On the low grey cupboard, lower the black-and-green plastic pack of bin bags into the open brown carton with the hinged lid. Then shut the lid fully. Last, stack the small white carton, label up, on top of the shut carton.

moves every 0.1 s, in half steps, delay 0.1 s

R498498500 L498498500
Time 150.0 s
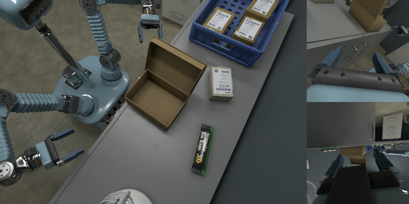C568 R419662273577537552440514579094e333651310 L494662397508537408406473481094e410649458

R498492500 L498492500
R500480500e500484500 L500480502e500484500
R500464502e500466500 L500464502e500466500
R500448502e500452500 L500450502e500452500
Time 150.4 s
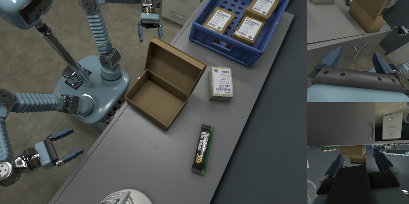C568 R419658273577537552440514579094e333649310 L494658397508537408406473481094e410647458

R498438502e502450500 L498440500e500450500
R498438500e502450500 L498438500e500450500
R498446500e500452500 L498446500e500452500
R500450500e500452500 L500450500e500452500
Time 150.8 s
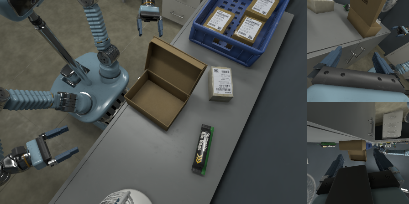C568 R419648273577537552440514579094e333639309 L494648397508537408406473481094e410637458

R500450502e500452500 L500452502e500452500
R500450502e500452500 L500450502e500452500
R498452502e500454500 L498452502e500454500
R498458500e498454500 L498456500e498454500
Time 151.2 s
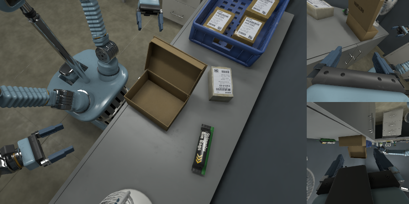C568 R419639273577537552440514579094e333630310 L494639397508537408406473481094e410628458

R498470500e496460500 L498470500e498460500
hold
hold
hold
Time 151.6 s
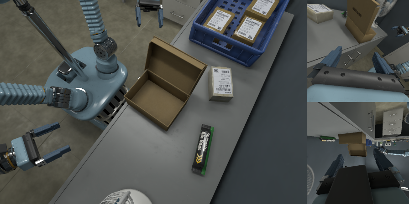C568 R419636273577537552440514579094e333625310 L494636397508537408406473481094e410623458

hold
hold
R500496502483492488491
R500496502461482474476
R498498502437470456500
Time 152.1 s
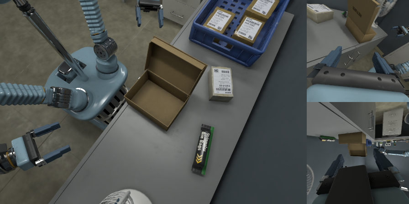C568 R419636273577537552438528573073e332625309 L494636397508537408406473481094e410623458

R498498500422462446482
R498498500411456439500
R500496500407456437484
R498496500407454435500
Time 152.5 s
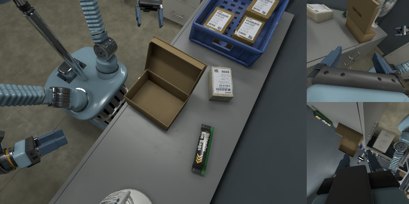C568 R419636273577537552442574534048e330627307 L494636397508537408406473481094e410623458

R498496502405454433484e475522476
R500496502405454433500
R498498502407456435484
R498498500416460442500
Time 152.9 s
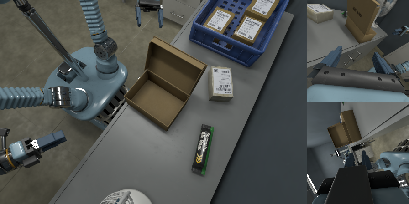C568 R419636273577537552485590458011e325632303 L494636397508537408406473481094e410623458

R502496500426466449500
R518494502444476464500
R537492506457488476500
R553490511464496484500
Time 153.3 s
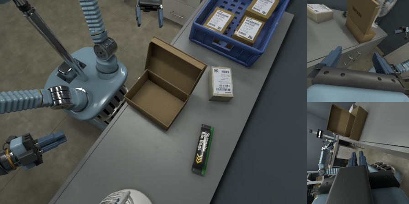C568 R423635273578538550516566426010e324634299 L494636397508537408406473481094e410623458

R562488512464498484500
R566488513464496482500
R566488513462496482503
R566488513462496482500
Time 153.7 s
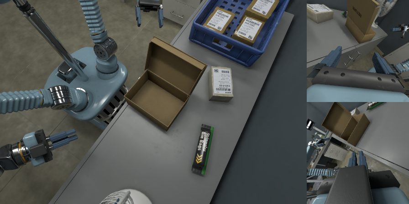C568 R433634275581540544523547415010e328632299 L494636397508537408406473481094e410623458

R566488513462496484496
R568490513464494484500
R570492513462494484500
R570492513462494482500
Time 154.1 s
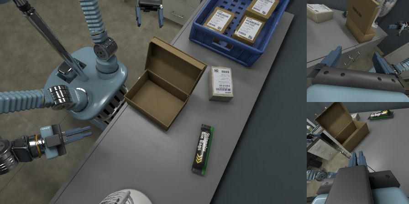C568 R446632277583541537530521407009e335629299 L494636397508537408406473481094e410623458

R570492513462494482500
R572492513462494484500e545484505
R573494511464492484500
R573494511464492484500
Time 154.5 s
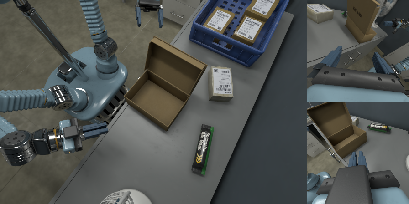C568 R460632279586541530536494407009e344625301 L494636397508537408406473481094e410623458

R575496508462492482503
R575498508462492484503
R577498508462492484496
R579500506462492484500
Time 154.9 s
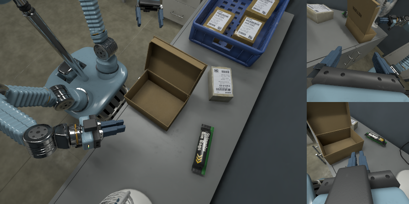C568 R475632280589539526539468414012e359619310 L494636397508537408406473481094e410623458

R579502504464490482500
R581504502464490482500
R583506502464488482500
R584508499462488484500
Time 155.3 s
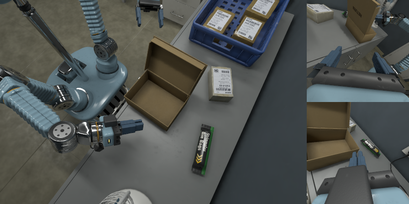C568 R491633281591535523540444427006e376618316 L494636397508537408406473481094e410623458

R586510495464488484500
R588512495464490482500e589522503
R590514493464488482500e590530499
R592516491464488482500e590538491
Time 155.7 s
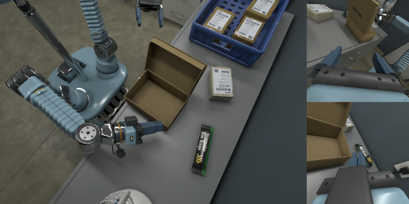C568 R510636280593530522538422450006e394622317 L494636397508537408406473481094e410623458

R593518486464488482500e590548481
R595522484466488479500e592558472
R595522482466486479500e593570466
R592522478468486481500
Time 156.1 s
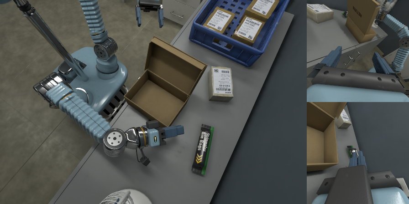C568 R527640277594526524532410470006e411633312 L494636397508537408406473481094e410623458

R588522477470488483500
R572520481476490484500
R551514485483492488500
R527502491489496491500
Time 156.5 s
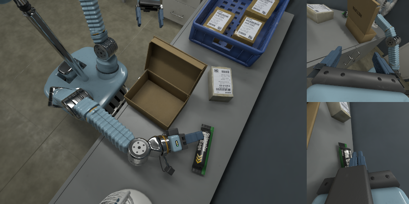C568 R543645273594521527525404489006e425651303 L494636397508537408406473481094e410623458

hold
hold
hold
hold
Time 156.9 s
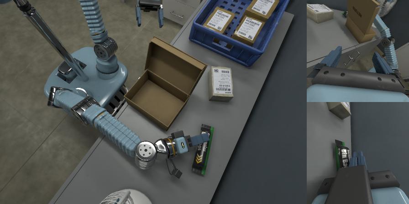C568 R545646272594520527523403493006e427654301 L494636397508537408406473481094e410623458

hold
hold
R494494501
hold
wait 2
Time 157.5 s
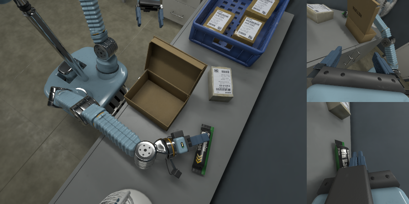C568 R545645272594520527523403493006e426653301 L494636397508537408406473481094e410623458

R502506498
R504516496
R505522493
R505522493
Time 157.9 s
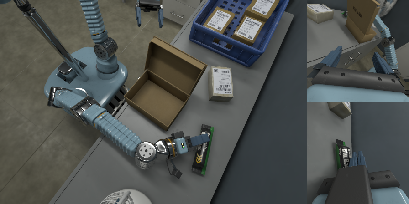C568 R546649271594520527523403493006e427654301 L494636397508537408406473481094e410623458

R504520496
R504518496502500502500
R501508494504506504500
R499502490507512505500
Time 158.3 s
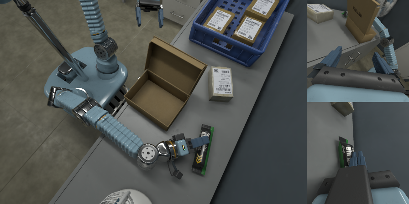C568 R547651271594520526523403490005e428655300 L494636397508537407406473481094e410623458

R494502483509520507500
R492500477513526509500
R489500475515530511500
R489500475517532510500
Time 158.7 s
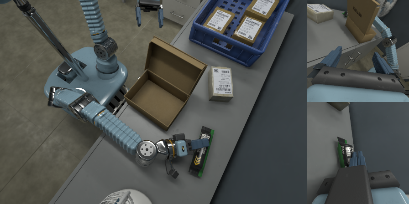C568 R546651267596523514525405480005e425649305 L494636397508537408406473481094e410623458

R489500473517532510500
R489500473517532510500e499482534
R487500473517532508500e501484534
R485500473517532508500e501488534
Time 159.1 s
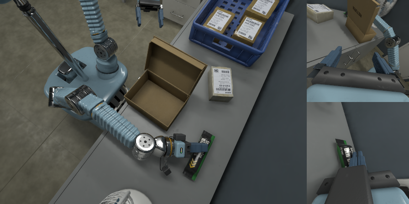C568 R544651262596528497525410465005e424644312 L494636397508537408406473481094e410623458

R485500473519532508500
R483502474519532506500
R483502474519532504500
R481500474519534504500
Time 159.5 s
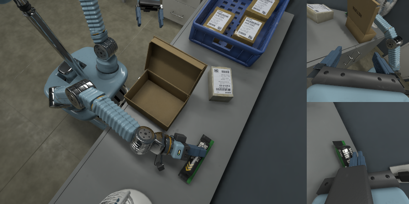C568 R542651258593532481519416450005e424642317 L494636397508537407406473481094e410623458

R481500474519534504500
R479500476519534504500
R477502474518532502500
R477502476518532502500
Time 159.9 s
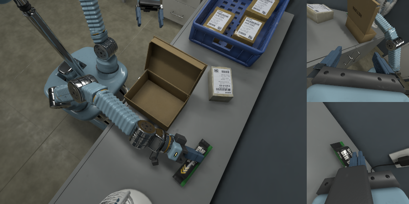C568 R538651253587537466508423437005e426643323 L494636397508537408406473481094e410623458

R475502476518534500500
R476502478518534500500
R474500481518534498500
R472500481516534498500
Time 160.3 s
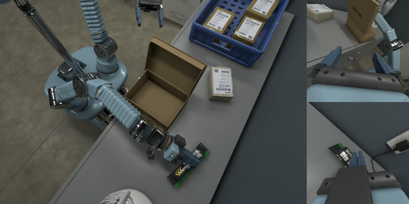C568 R534651249577541452491432428005e429645328 L494636397508537408406473481094e410623458

R472500483516534498500
R470500483518534498500
R470500483518534496500
R470500483516534494500
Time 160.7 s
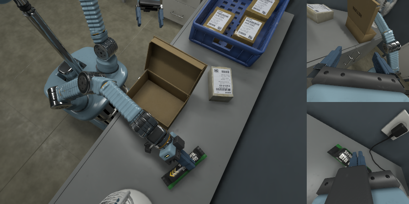C568 R529651246566546441474440424006e432648331 L494636397508537408406473481094e410623458

R470500485516534494500
R469500487516534494500e519524506
R467500487516534494500
R467500489516534494500
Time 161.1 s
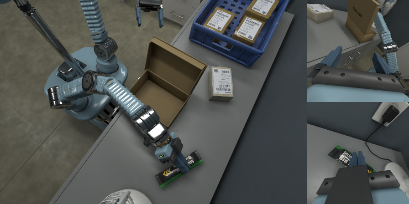C568 R524651244556549433458448426006e435652332 L494636397508537408406473481094e410623458

R467500491515534492500
R467500491513534493500
R467500493513534491500
R465502494513534493500
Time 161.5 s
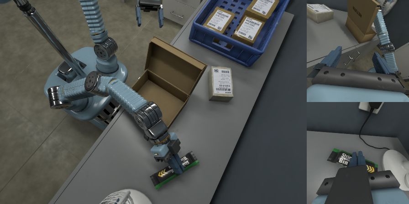C568 R518651243543553427439457433006e436654331 L494636397508537407406473481094e410623458

R465502496513532491500
R467502495511530493500
R472500499509526493500
R478500498508520495500
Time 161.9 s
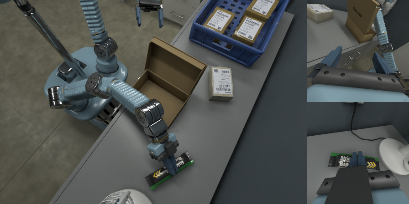C568 R513652243532556423425465444006e437655330 L494636397508537407406473481094e410623458

R486500499504512498500
hold
R496500498500502500500
R498500498
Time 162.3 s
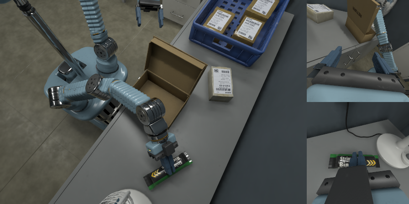C568 R511652243528557423422467447006e437655329 L494636397508537407406473481094e410623458

hold
hold
R490478501
R482458504502494502517
R479452506504484504500
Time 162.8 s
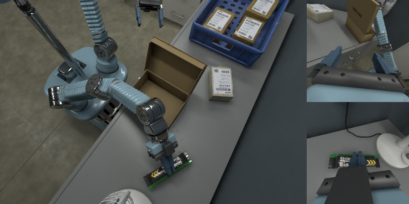C568 R510649243528557423422467447015e436654328 L494636397508537408406473481094e410623458

R483468508507472505524
R487486507507466507500e482470516
R489492507509462507520
R489496509509462507500
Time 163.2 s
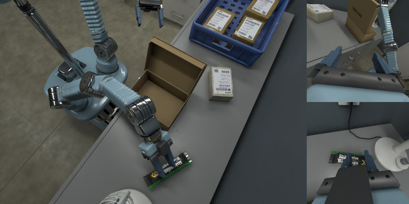C568 R508645244539561431434467433046e431647330 L494636397508537407406473481094e410623458

R489496509509462507520
R489500509509462509500
R489502507509462509519
R486502505509464509500
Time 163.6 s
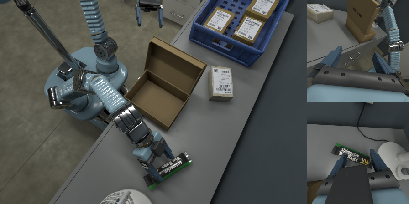C568 R506645246551568446455468417080e426641327 L494636397508537407406473481094e410623458

R487502507509462509506
R487504507509462507500
R487504507511464507500
R486502505509466507500
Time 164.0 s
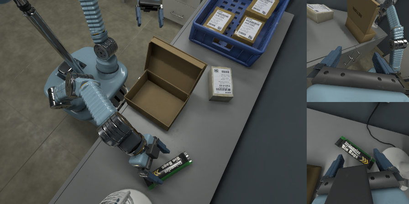C568 R504646248558573464479471407093e421638320 L494636397508537407406473481094e410623458

R486500503509468507500
R486502503507474505500
R488500503506480503500
hold
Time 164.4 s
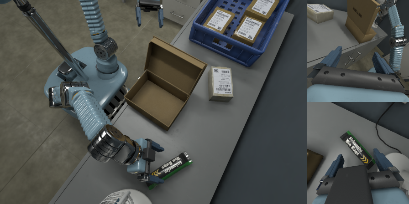C568 R502647248560577479498476403093e418639312 L494636397508537408406473481094e410623458

hold
hold
hold
R507514493
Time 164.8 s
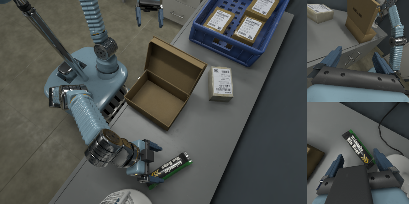C568 R502647249561577482502477403093e418639311 L494636397508537408406473481094e410623458

R521530486
R530546483
R532546483498500500500
R529540487
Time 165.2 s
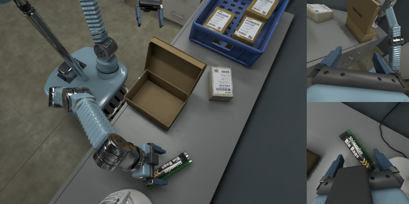C568 R507655246560578482502476403093e421643309 L494636397508537408406473481094e410623458

R527534489
R521526494
R517522494
R510512497
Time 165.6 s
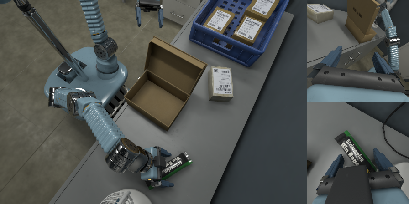C568 R512661244560578482502476403093e424647306 L494636397508537408406473481094e410623458

hold
hold
R498496500500500500496
hold
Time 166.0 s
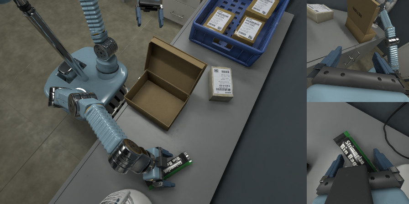C568 R513662244560578482501476403089e424647306 L494636397508537408406473481094e410623458

R498498500500500500496
R496498500
R496496500500500498496
hold
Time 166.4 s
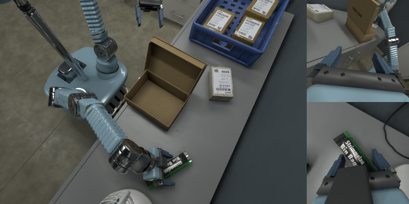C568 R512662244560578482501476403081e424647306 L494636397508537408406473481094e410623458

R498496500500500500496
hold
R498498500500500500496
hold
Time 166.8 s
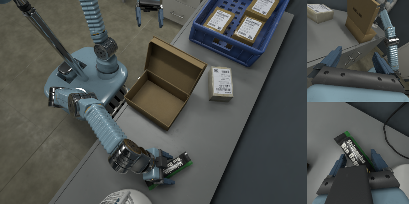C568 R513662244561577482502476403073e424647306 L494636397508537408406473481094e410623458

R498496500500500500496
hold
R498498498500500500496
hold
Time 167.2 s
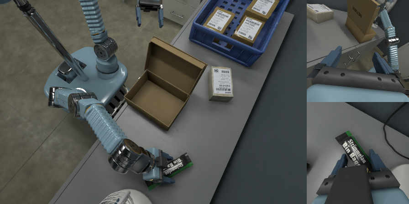C568 R513661244560578482502476403065e424648306 L494636397508537408406473481094e410623458

R498500500500500500496
R498498500
R498500500500500500496
hold
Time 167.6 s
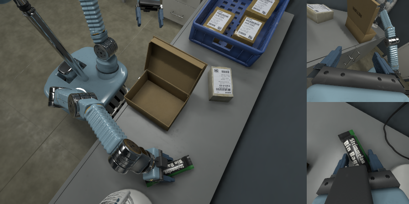C568 R513662244560578482502476403058e424648306 L494636397508537408406473481094e410623458

R498498500500502500496
hold
R498496500500500500496
hold
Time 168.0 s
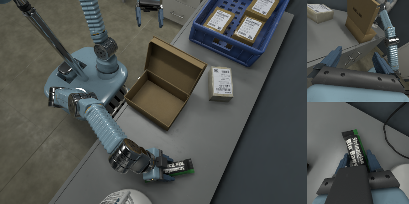C568 R513662244560578481501476403051e424648306 L494636397508537408406473481094e410623458

R498498500502500498496
hold
R498498500
hold
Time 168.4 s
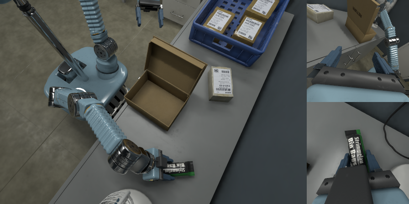C568 R513662244561577482501476403050e424647306 L494636397508537408406473481094e410623458

R498498500500500500506
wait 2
R494474503498500496500e501498506
R491450509495502492500
R485426528495506490500
R479420548499510492506
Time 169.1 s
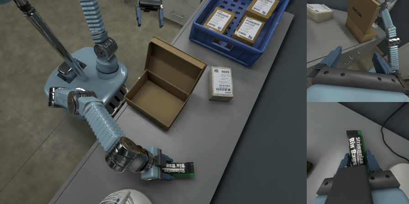C568 R511655246563575479499474403049e423644310 L494636397508537408406473481094e410623458

R477424569504516496500
R476436583508522497500
R478446595508524499500
R478452601510526499500
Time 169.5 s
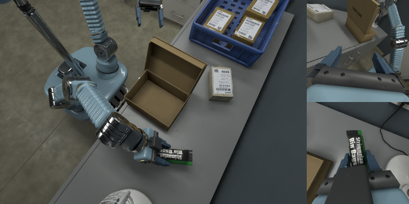C568 R508642261562574474486478403049e420636324 L494636397508537408406473481094e410623458

R480460603510526501500e491484585
R481466605510526501500e494492583
R483474606510524501500
R483478608510524501500
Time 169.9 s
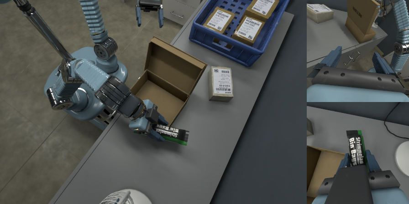C568 R505636281557576469470484406049e418633341 L494636397508537408406473481094e410623458

R485484608510524501500
R487488608510524501500
R489494604508522501500
R487496592506520501500
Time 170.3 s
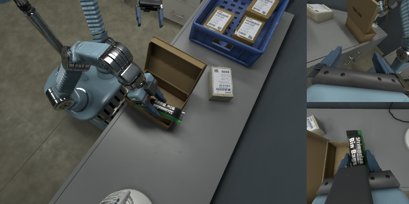C568 R503634301551578465456490411049e416634354 L494636397508537408406473481094e410623458

R490500575506516501500
R493498553506512501500e506516523
R497498528e509512509
R497498510e504506504
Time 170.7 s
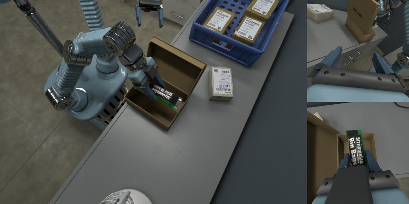C568 R502635313548580464448492415049e416636360 L494636397508537408406473481094e410623458

R496498500500500500500
R496496500
hold
R498508500
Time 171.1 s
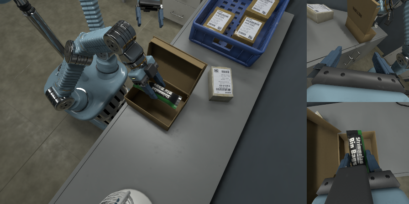C568 R502635313548580464448492415049e416636360 L494636397508537408406473481094e410623458

R498530500
R496552500
R496564500
R496566500
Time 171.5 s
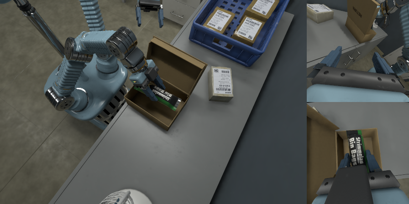C568 R502644313548580464448492415049e414638368 L494636397508537408406473481094e410623458

R496560500500500502500
R496552500e499516530
R496546500e500516524
R496538500e500514520
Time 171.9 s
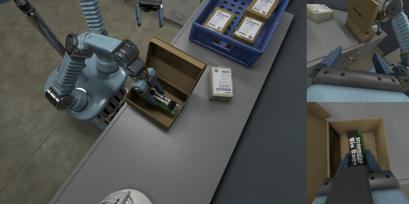C568 R502655313547581464448492415049e413641374 L494636397508537408406473481094e410623458

R496532500502500500500e500510516
R498522498502500500513
R498512498
hold
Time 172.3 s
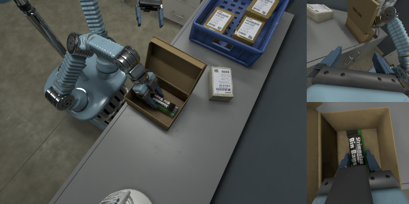C568 R502661313547581464448492415063e413642376 L494636397508537407406473481094e410623458

hold
hold
hold
R498470500 L510490479504502496486
R498442500 L524482455509502493463
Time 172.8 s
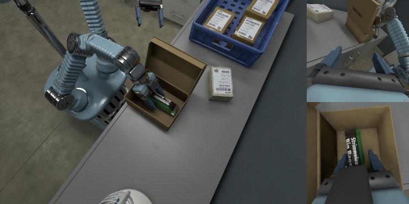C568 R502660313547581465448492415062e413642376 L494636397508538408405474481086e410623458

R498418498 L539476430515504488500
R494410497500498500500 L546472417519506486461
R476416482500496500500 L553468408520506484500
R456428464500492500500e482470464 L555464406520506482466
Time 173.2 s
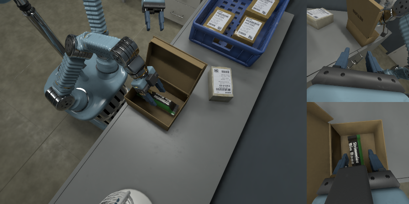C568 R501646313547581465449492414062e413637367 L502632384508546412403482482036e423620453

R432450447500490500500e466466479 L555464406520506482500
R417466438500486500500e450464487 L555464406518506482489
R408478431500486500500e440460488 L554466404518504482500
R406482429498486500500e440462482 L553466406518504484500
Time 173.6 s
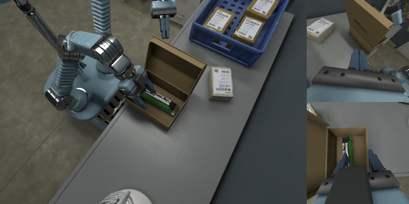C568 R489637303550581468456492411062e404630364 L512626366510557418401496485005e440620443

R406484429498486500500e441462478 L543468413517504486500
R406488429500486500500e443466472 L528470423513504489500
R406490431500486502500e446466465 L501468434509502491500
R406492429500486502500e446470459 L478468440505502493500
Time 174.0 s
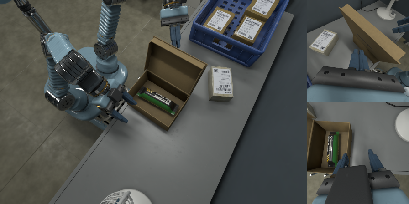C568 R469635288553581474466492406062e393623359 L520620348513565425401506489005e454622430

R406492429500486500500e445472455 L457468438507504493500
R406494429500486500500e447476453 L449470433509506493500
R408492431500486500500e451478451 L446476425513506493500
R413492437500486502500 L444486421513506493500
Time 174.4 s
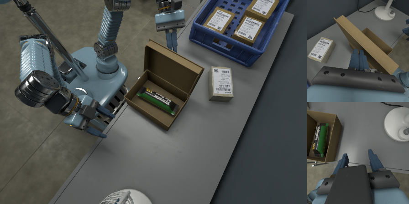C568 R453634276555581478474492404062e382618351 L512615338513568428401510492005e456623420

R426492445500488502500 L443500419513508493500
R441494458500492500500 L444512421513508491500
R465496475500496500500 L448526425513508491500
L449538431511506493500
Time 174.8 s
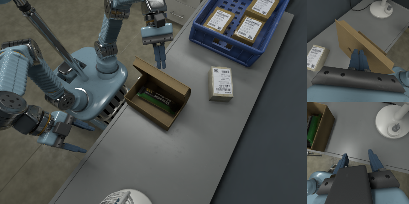C568 R440633267556581482481492402062e375616344 L502616323514574434401516498005e455623409

L453550436511506493500
R500496502500500500500 L458560442513508493500
L465568449515508490500
L472574459513508493500
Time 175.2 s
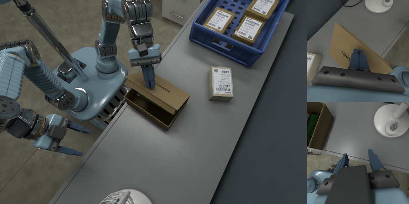C568 R439633266556581483481492402062e375616343 L493627310515578440402521504005e453623405

L477568470511506493500
L484558482510506495500
L489544489508504495500
L493534495506504497500
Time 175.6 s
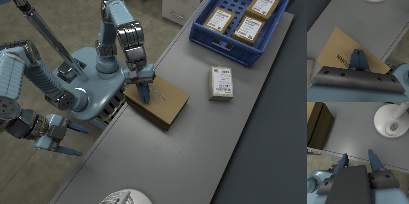C568 R439633266556581483481492402062e375616343 L489641304516582446404526510005e452623405

L496520498
hold
hold
hold
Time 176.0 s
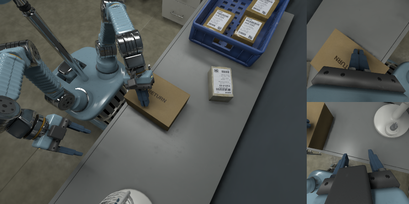C568 R439633266556581483481492402062e375616343 L489644304516583447404526511005e452623405

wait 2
L498494502
R500498504
L498494502
hold
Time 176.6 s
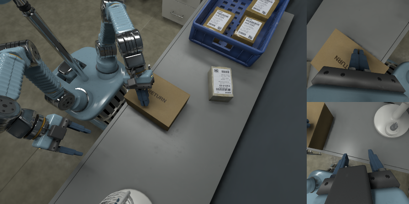C568 R440633266556581483481492402062e375616344 L489643304516583447404526511005e452623405

hold
R498496500
L498486502
L497462506
L508446515498498498500
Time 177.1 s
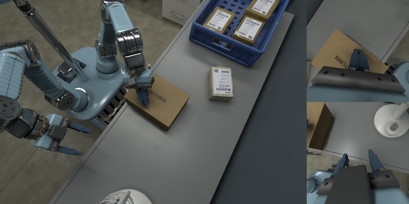C568 R440633266556581483481492402062e375616343 L489641304516583447404526511005e452623404

L535452527495492494500
L568470539491486491500
L595488549487482489500
L608498555485482488500
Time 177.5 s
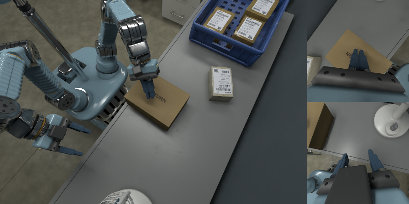C568 R440633266556581483481492402062e375616343 L500635310524579444405531503005e453623407

L612504557484480486500
L612504557486480485500
L612506557486478485500
L612506555485480488500
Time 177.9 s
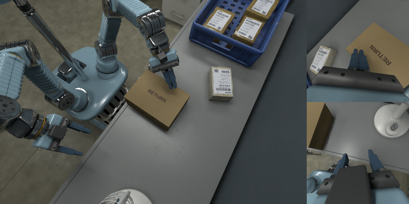C568 R440633266556581483481492402062e375616343 L522636321538571441409539487005e455622416

L610506555485480488500
L610508557485480488500
L610510557484478486500
L610512557484478486500
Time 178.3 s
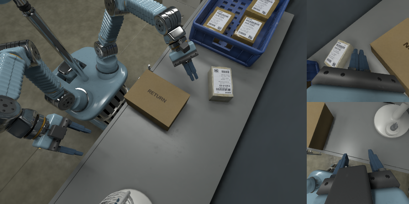C568 R440633266556581483481492402062e375616343 L543638331551561440415543471005e458624420

L608512555486480485500
L606516555487480487500
L602516552487482487500
L587514545489484489500
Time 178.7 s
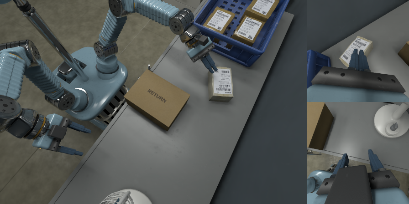C568 R440633266556581483481492402062e375616343 L564642341564551442423547457005e463626421

L568512537491486491500
L545506526493490493500
hold
hold
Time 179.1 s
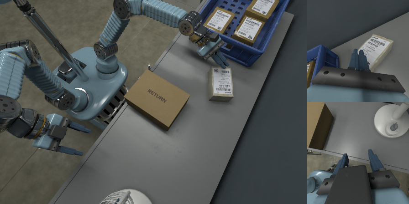C568 R440633266556581483481492402062e375616343 L575644346570545444428548449005e466628421

hold
L498496500
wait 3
L498496498
hold
hold
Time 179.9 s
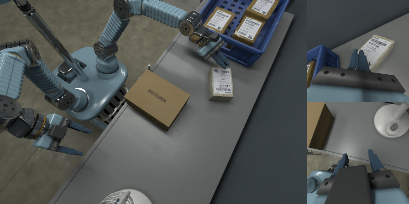C568 R440633266556581483481492402062e375616343 L575644346570545444428548449005e466629420

hold
L498502500502500504500
L498508500505500508500
L498512500505500508500
L498512498507500507500
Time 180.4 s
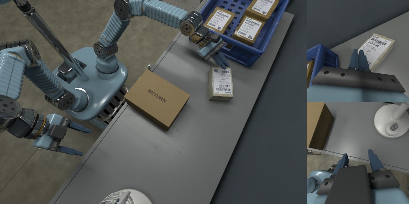C568 R440633266556581483481492402062e375616343 L575645346568549446427547450005e467629419

L498512498507502507500
L500510498507502507500
L500510502505500508500e516512494
L498510500505500508500
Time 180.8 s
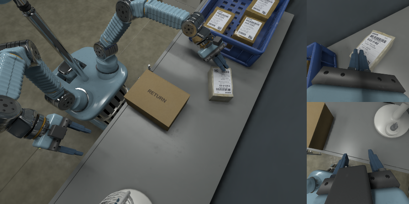C568 R440633266556581483481492402062e375616343 L575648346565554447424545453005e469631418

L498512500505500508500
L498510500507500507500
L490506499507496505500
L482504500508490503500
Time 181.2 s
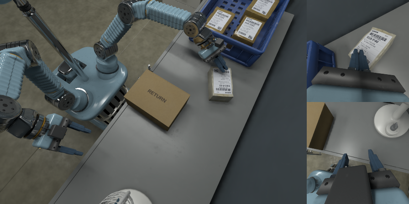C568 R440633266556581483481492402062e375616343 L574650345563559451423543453004e471632416

L470504501510484501500
L464504504514478501500
L458504504516476500500
L456504503516474502500
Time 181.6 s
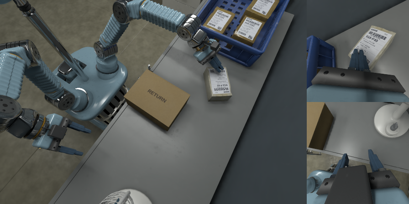C568 R440633266556581483481492402062e375616343 L568650346569562463429547448004e464628414

L456504503516474502500
L458504502517474504500
L466506503515478505500e476492464
L474504505511484505500e474492462
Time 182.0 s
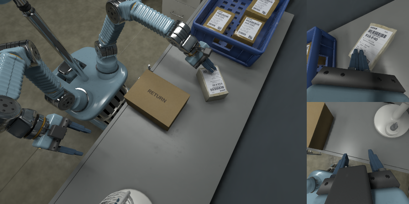C568 R440633266556581483481492402062e375616343 L561650346572566480437552442004e458625409

L484504504506490503500e479494472
hold
hold
hold
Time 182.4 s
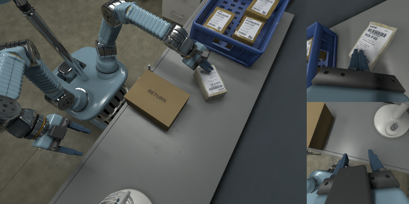C568 R440633266556581483481492402062e375615343 L559650347573567485439553441004e456624406

L498480502500500502504
L496458502498502504521
L497446508491510509500
L493458515485520514525
L494472523482524518500
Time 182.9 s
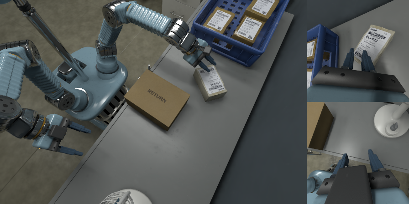C568 R440633266556581483481492402062e375616343 L559644347569570481435548441032e458625407

L490480521482526518526
L490488519482526520500
L490494521480528520526
L490502521480528520500
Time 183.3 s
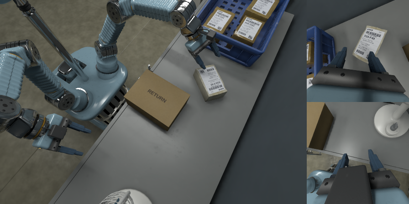C568 R440633266556581483481492402062e375615343 L557641352553574459419530450079e462626414

L490508521480526520515
L488512521482526520500
L488514521482526520500
L488514521482524520500
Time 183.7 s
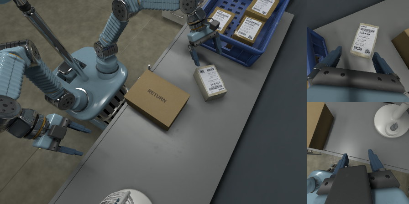C568 R440633266556581483481492402062e375615343 L556643355537574444409515461094e467629419

L490514519484522518500
L491512515487518513500
L493508511491514509500
L495504507495508507500
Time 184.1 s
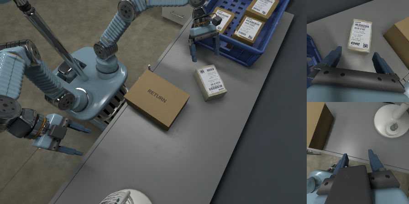C568 R440633266556581483481492402062e375615343 L554646359520571433404502473094e471632422

hold
hold
hold
L499502492506498499500
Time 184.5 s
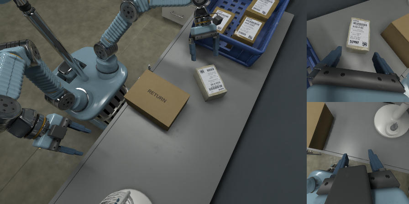C568 R440633266556581483481492402062e375615343 L554647359517571431403499476094e472633422

L502508482510496501500
L505516471514494503500
L507520469515494505500
L505520471510496503500
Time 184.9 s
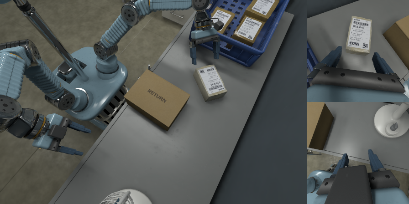C568 R440633266556581483481492402062e375615343 L555650355518576438404500473094e475635416

L504520478
L502520482502498500500
L504520483
L502518484
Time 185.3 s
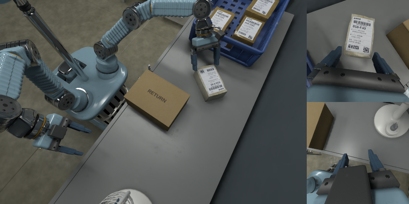C568 R440633266556581483481492402062e375615343 L556654351518578440404500471094e475636414

L503516486
L501510490
hold
hold
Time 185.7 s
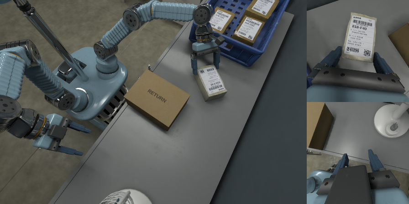C568 R440633266556581483481492402062e375615343 L557657349518578440404500471094e476636413

L498496500500500498496
hold
L498496500500500500496
L498496502500500500496
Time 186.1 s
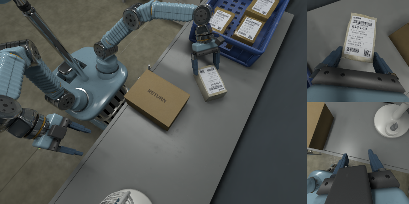C568 R440633266556581483481492402062e375615343 L557657348519578440404501471089e476636413

hold
L496496500500500500496
hold
hold
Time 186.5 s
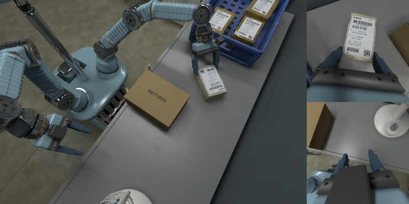C568 R440633266556581483481492402062e375615343 L557657349518578440404500471088e475636413

hold
L500472502498502496500
L496444500495502494500
L479420494493496493500
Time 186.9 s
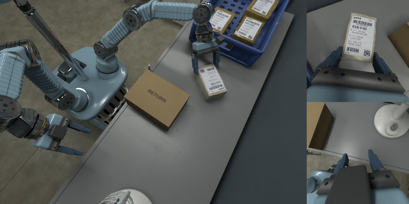C568 R440633266556581483481492402062e375615343 L557653349519577439404502472088e476637412

L458414486493490495500
L434416481492486497500
L417426474492484499500
L406440469492482501500
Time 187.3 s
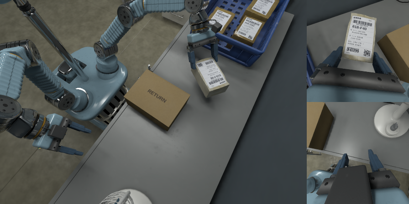C568 R440633266556581483481492402062e375615343 L544637345527573437407502463088e466629415

L402448466494482503500
L400458464496482502500
L402468462498484502500
L421478470498488502500
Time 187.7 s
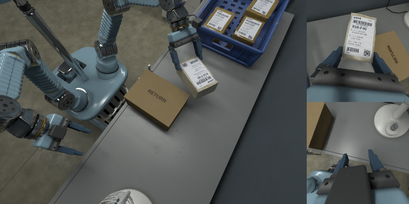C568 R440633266556581483481492402062e375615343 L528630339533572439412500453088e452621421

L443488478500490502500
L458492484500494502500
L460494484500494502500
L460494486500494502500e475492494
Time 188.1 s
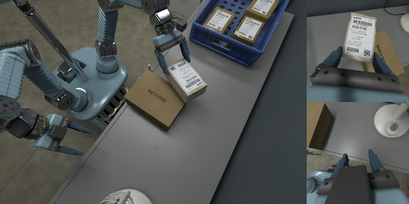C568 R440633266556581483481492402062e375615343 L517629335535573441415499447088e448619423

L460496484502494502500e460488482
L456496482502494502500e449486471
L456496482502494502500e445486469
L456494484502494500500e442488468
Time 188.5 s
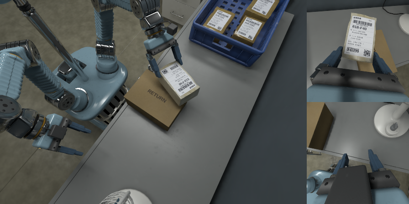C568 R440633266556581483481492402062e375616343 L509629331536574444417498444088e439617419

L456494484502494500500e442490468
L446498479504492502500e431494457
L431500473506488503500e416498442
L427500471506488501500e413502439
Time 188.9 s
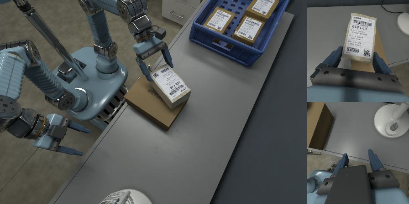C568 R440633266556581483481492402062e375616343 L498629327539576448421499439088e426616411

L435498478504490502500e426506447
L461496488e454506464
L481498496502498500500e480504482
L496498500
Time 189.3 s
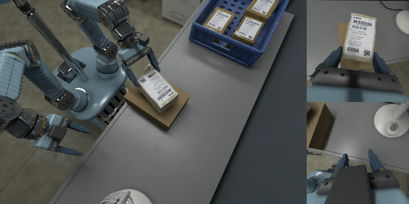C568 R440633266556581483481492402062e375616343 L491629324540578451423500437088e416617404

hold
hold
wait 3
L500498504
hold
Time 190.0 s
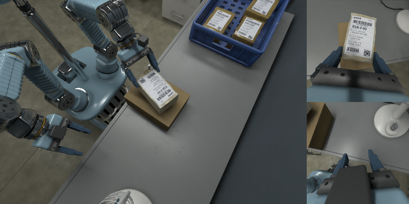C568 R440633266556581483481492402062e375616343 L491630324540578451423500437088e416617404

hold
hold
L498508500500498500500
L498518500e487502493
L498524500e481502492
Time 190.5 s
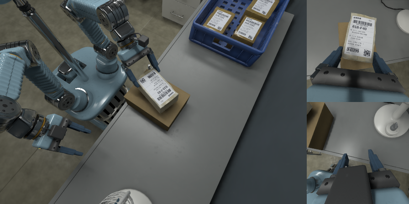C568 R440633266556581483481492402062e375616343 L492631324540578452423500436088e415617404

L498522500500498500510e483502492
L498514500e489502493
Le496502496
L500498502
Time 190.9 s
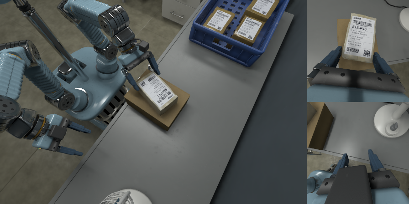C568 R440633266556581483481492402062e375616343 L491635324541578452424500435094e412617403

hold
hold
L491482511498502500500e494500499
L484468522e486500499
L477456531e482502500
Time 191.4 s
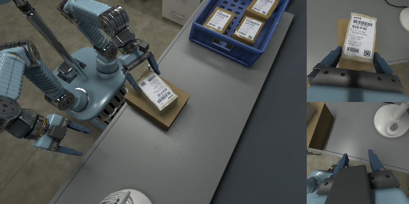C568 R440633266556581483481492402062e375616343 L491633325540578452423500436094e411617403

L478454536500504500500e482502500
L486460556500512500500e486498516
L492466577500520500500e497490547
L498474597500526500500e510486575
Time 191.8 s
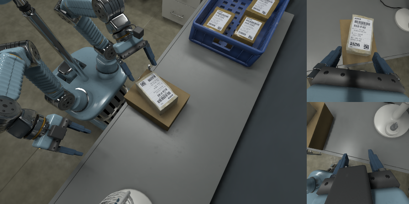C568 R440633266556581483481492402062e375616343 L487626333538577449420500440094e408617407

L500478600500530500500e516488577
L501484592500528502500e514494557
L501486572500522500500
L501490544502512500500
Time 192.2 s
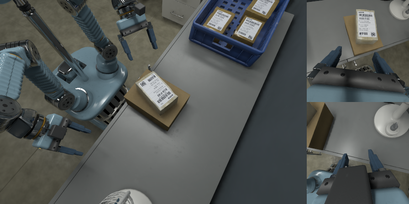C568 R440633266556581483481492402062e375616343 L488622352527577442410499456094e410615419

hold
hold
hold
hold
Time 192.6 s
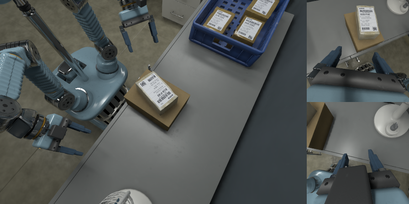C568 R440633266556581483481492402062e375616343 L488621355526578443409500458094e411615420

hold
hold
hold
hold
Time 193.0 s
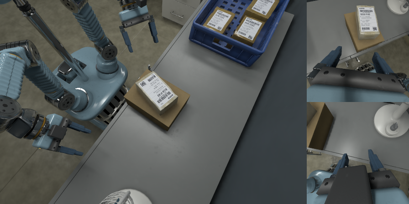C568 R440633266556581483481492402062e375616343 L488621355526578443409500458094e411615420

hold
hold
hold
hold
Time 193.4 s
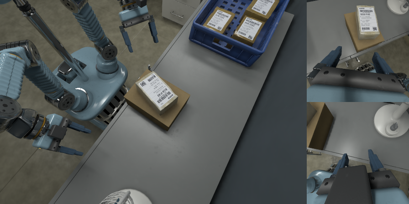C568 R440633266556581483481492402062e375616343 L488621355526578443409500458094e411615420

done
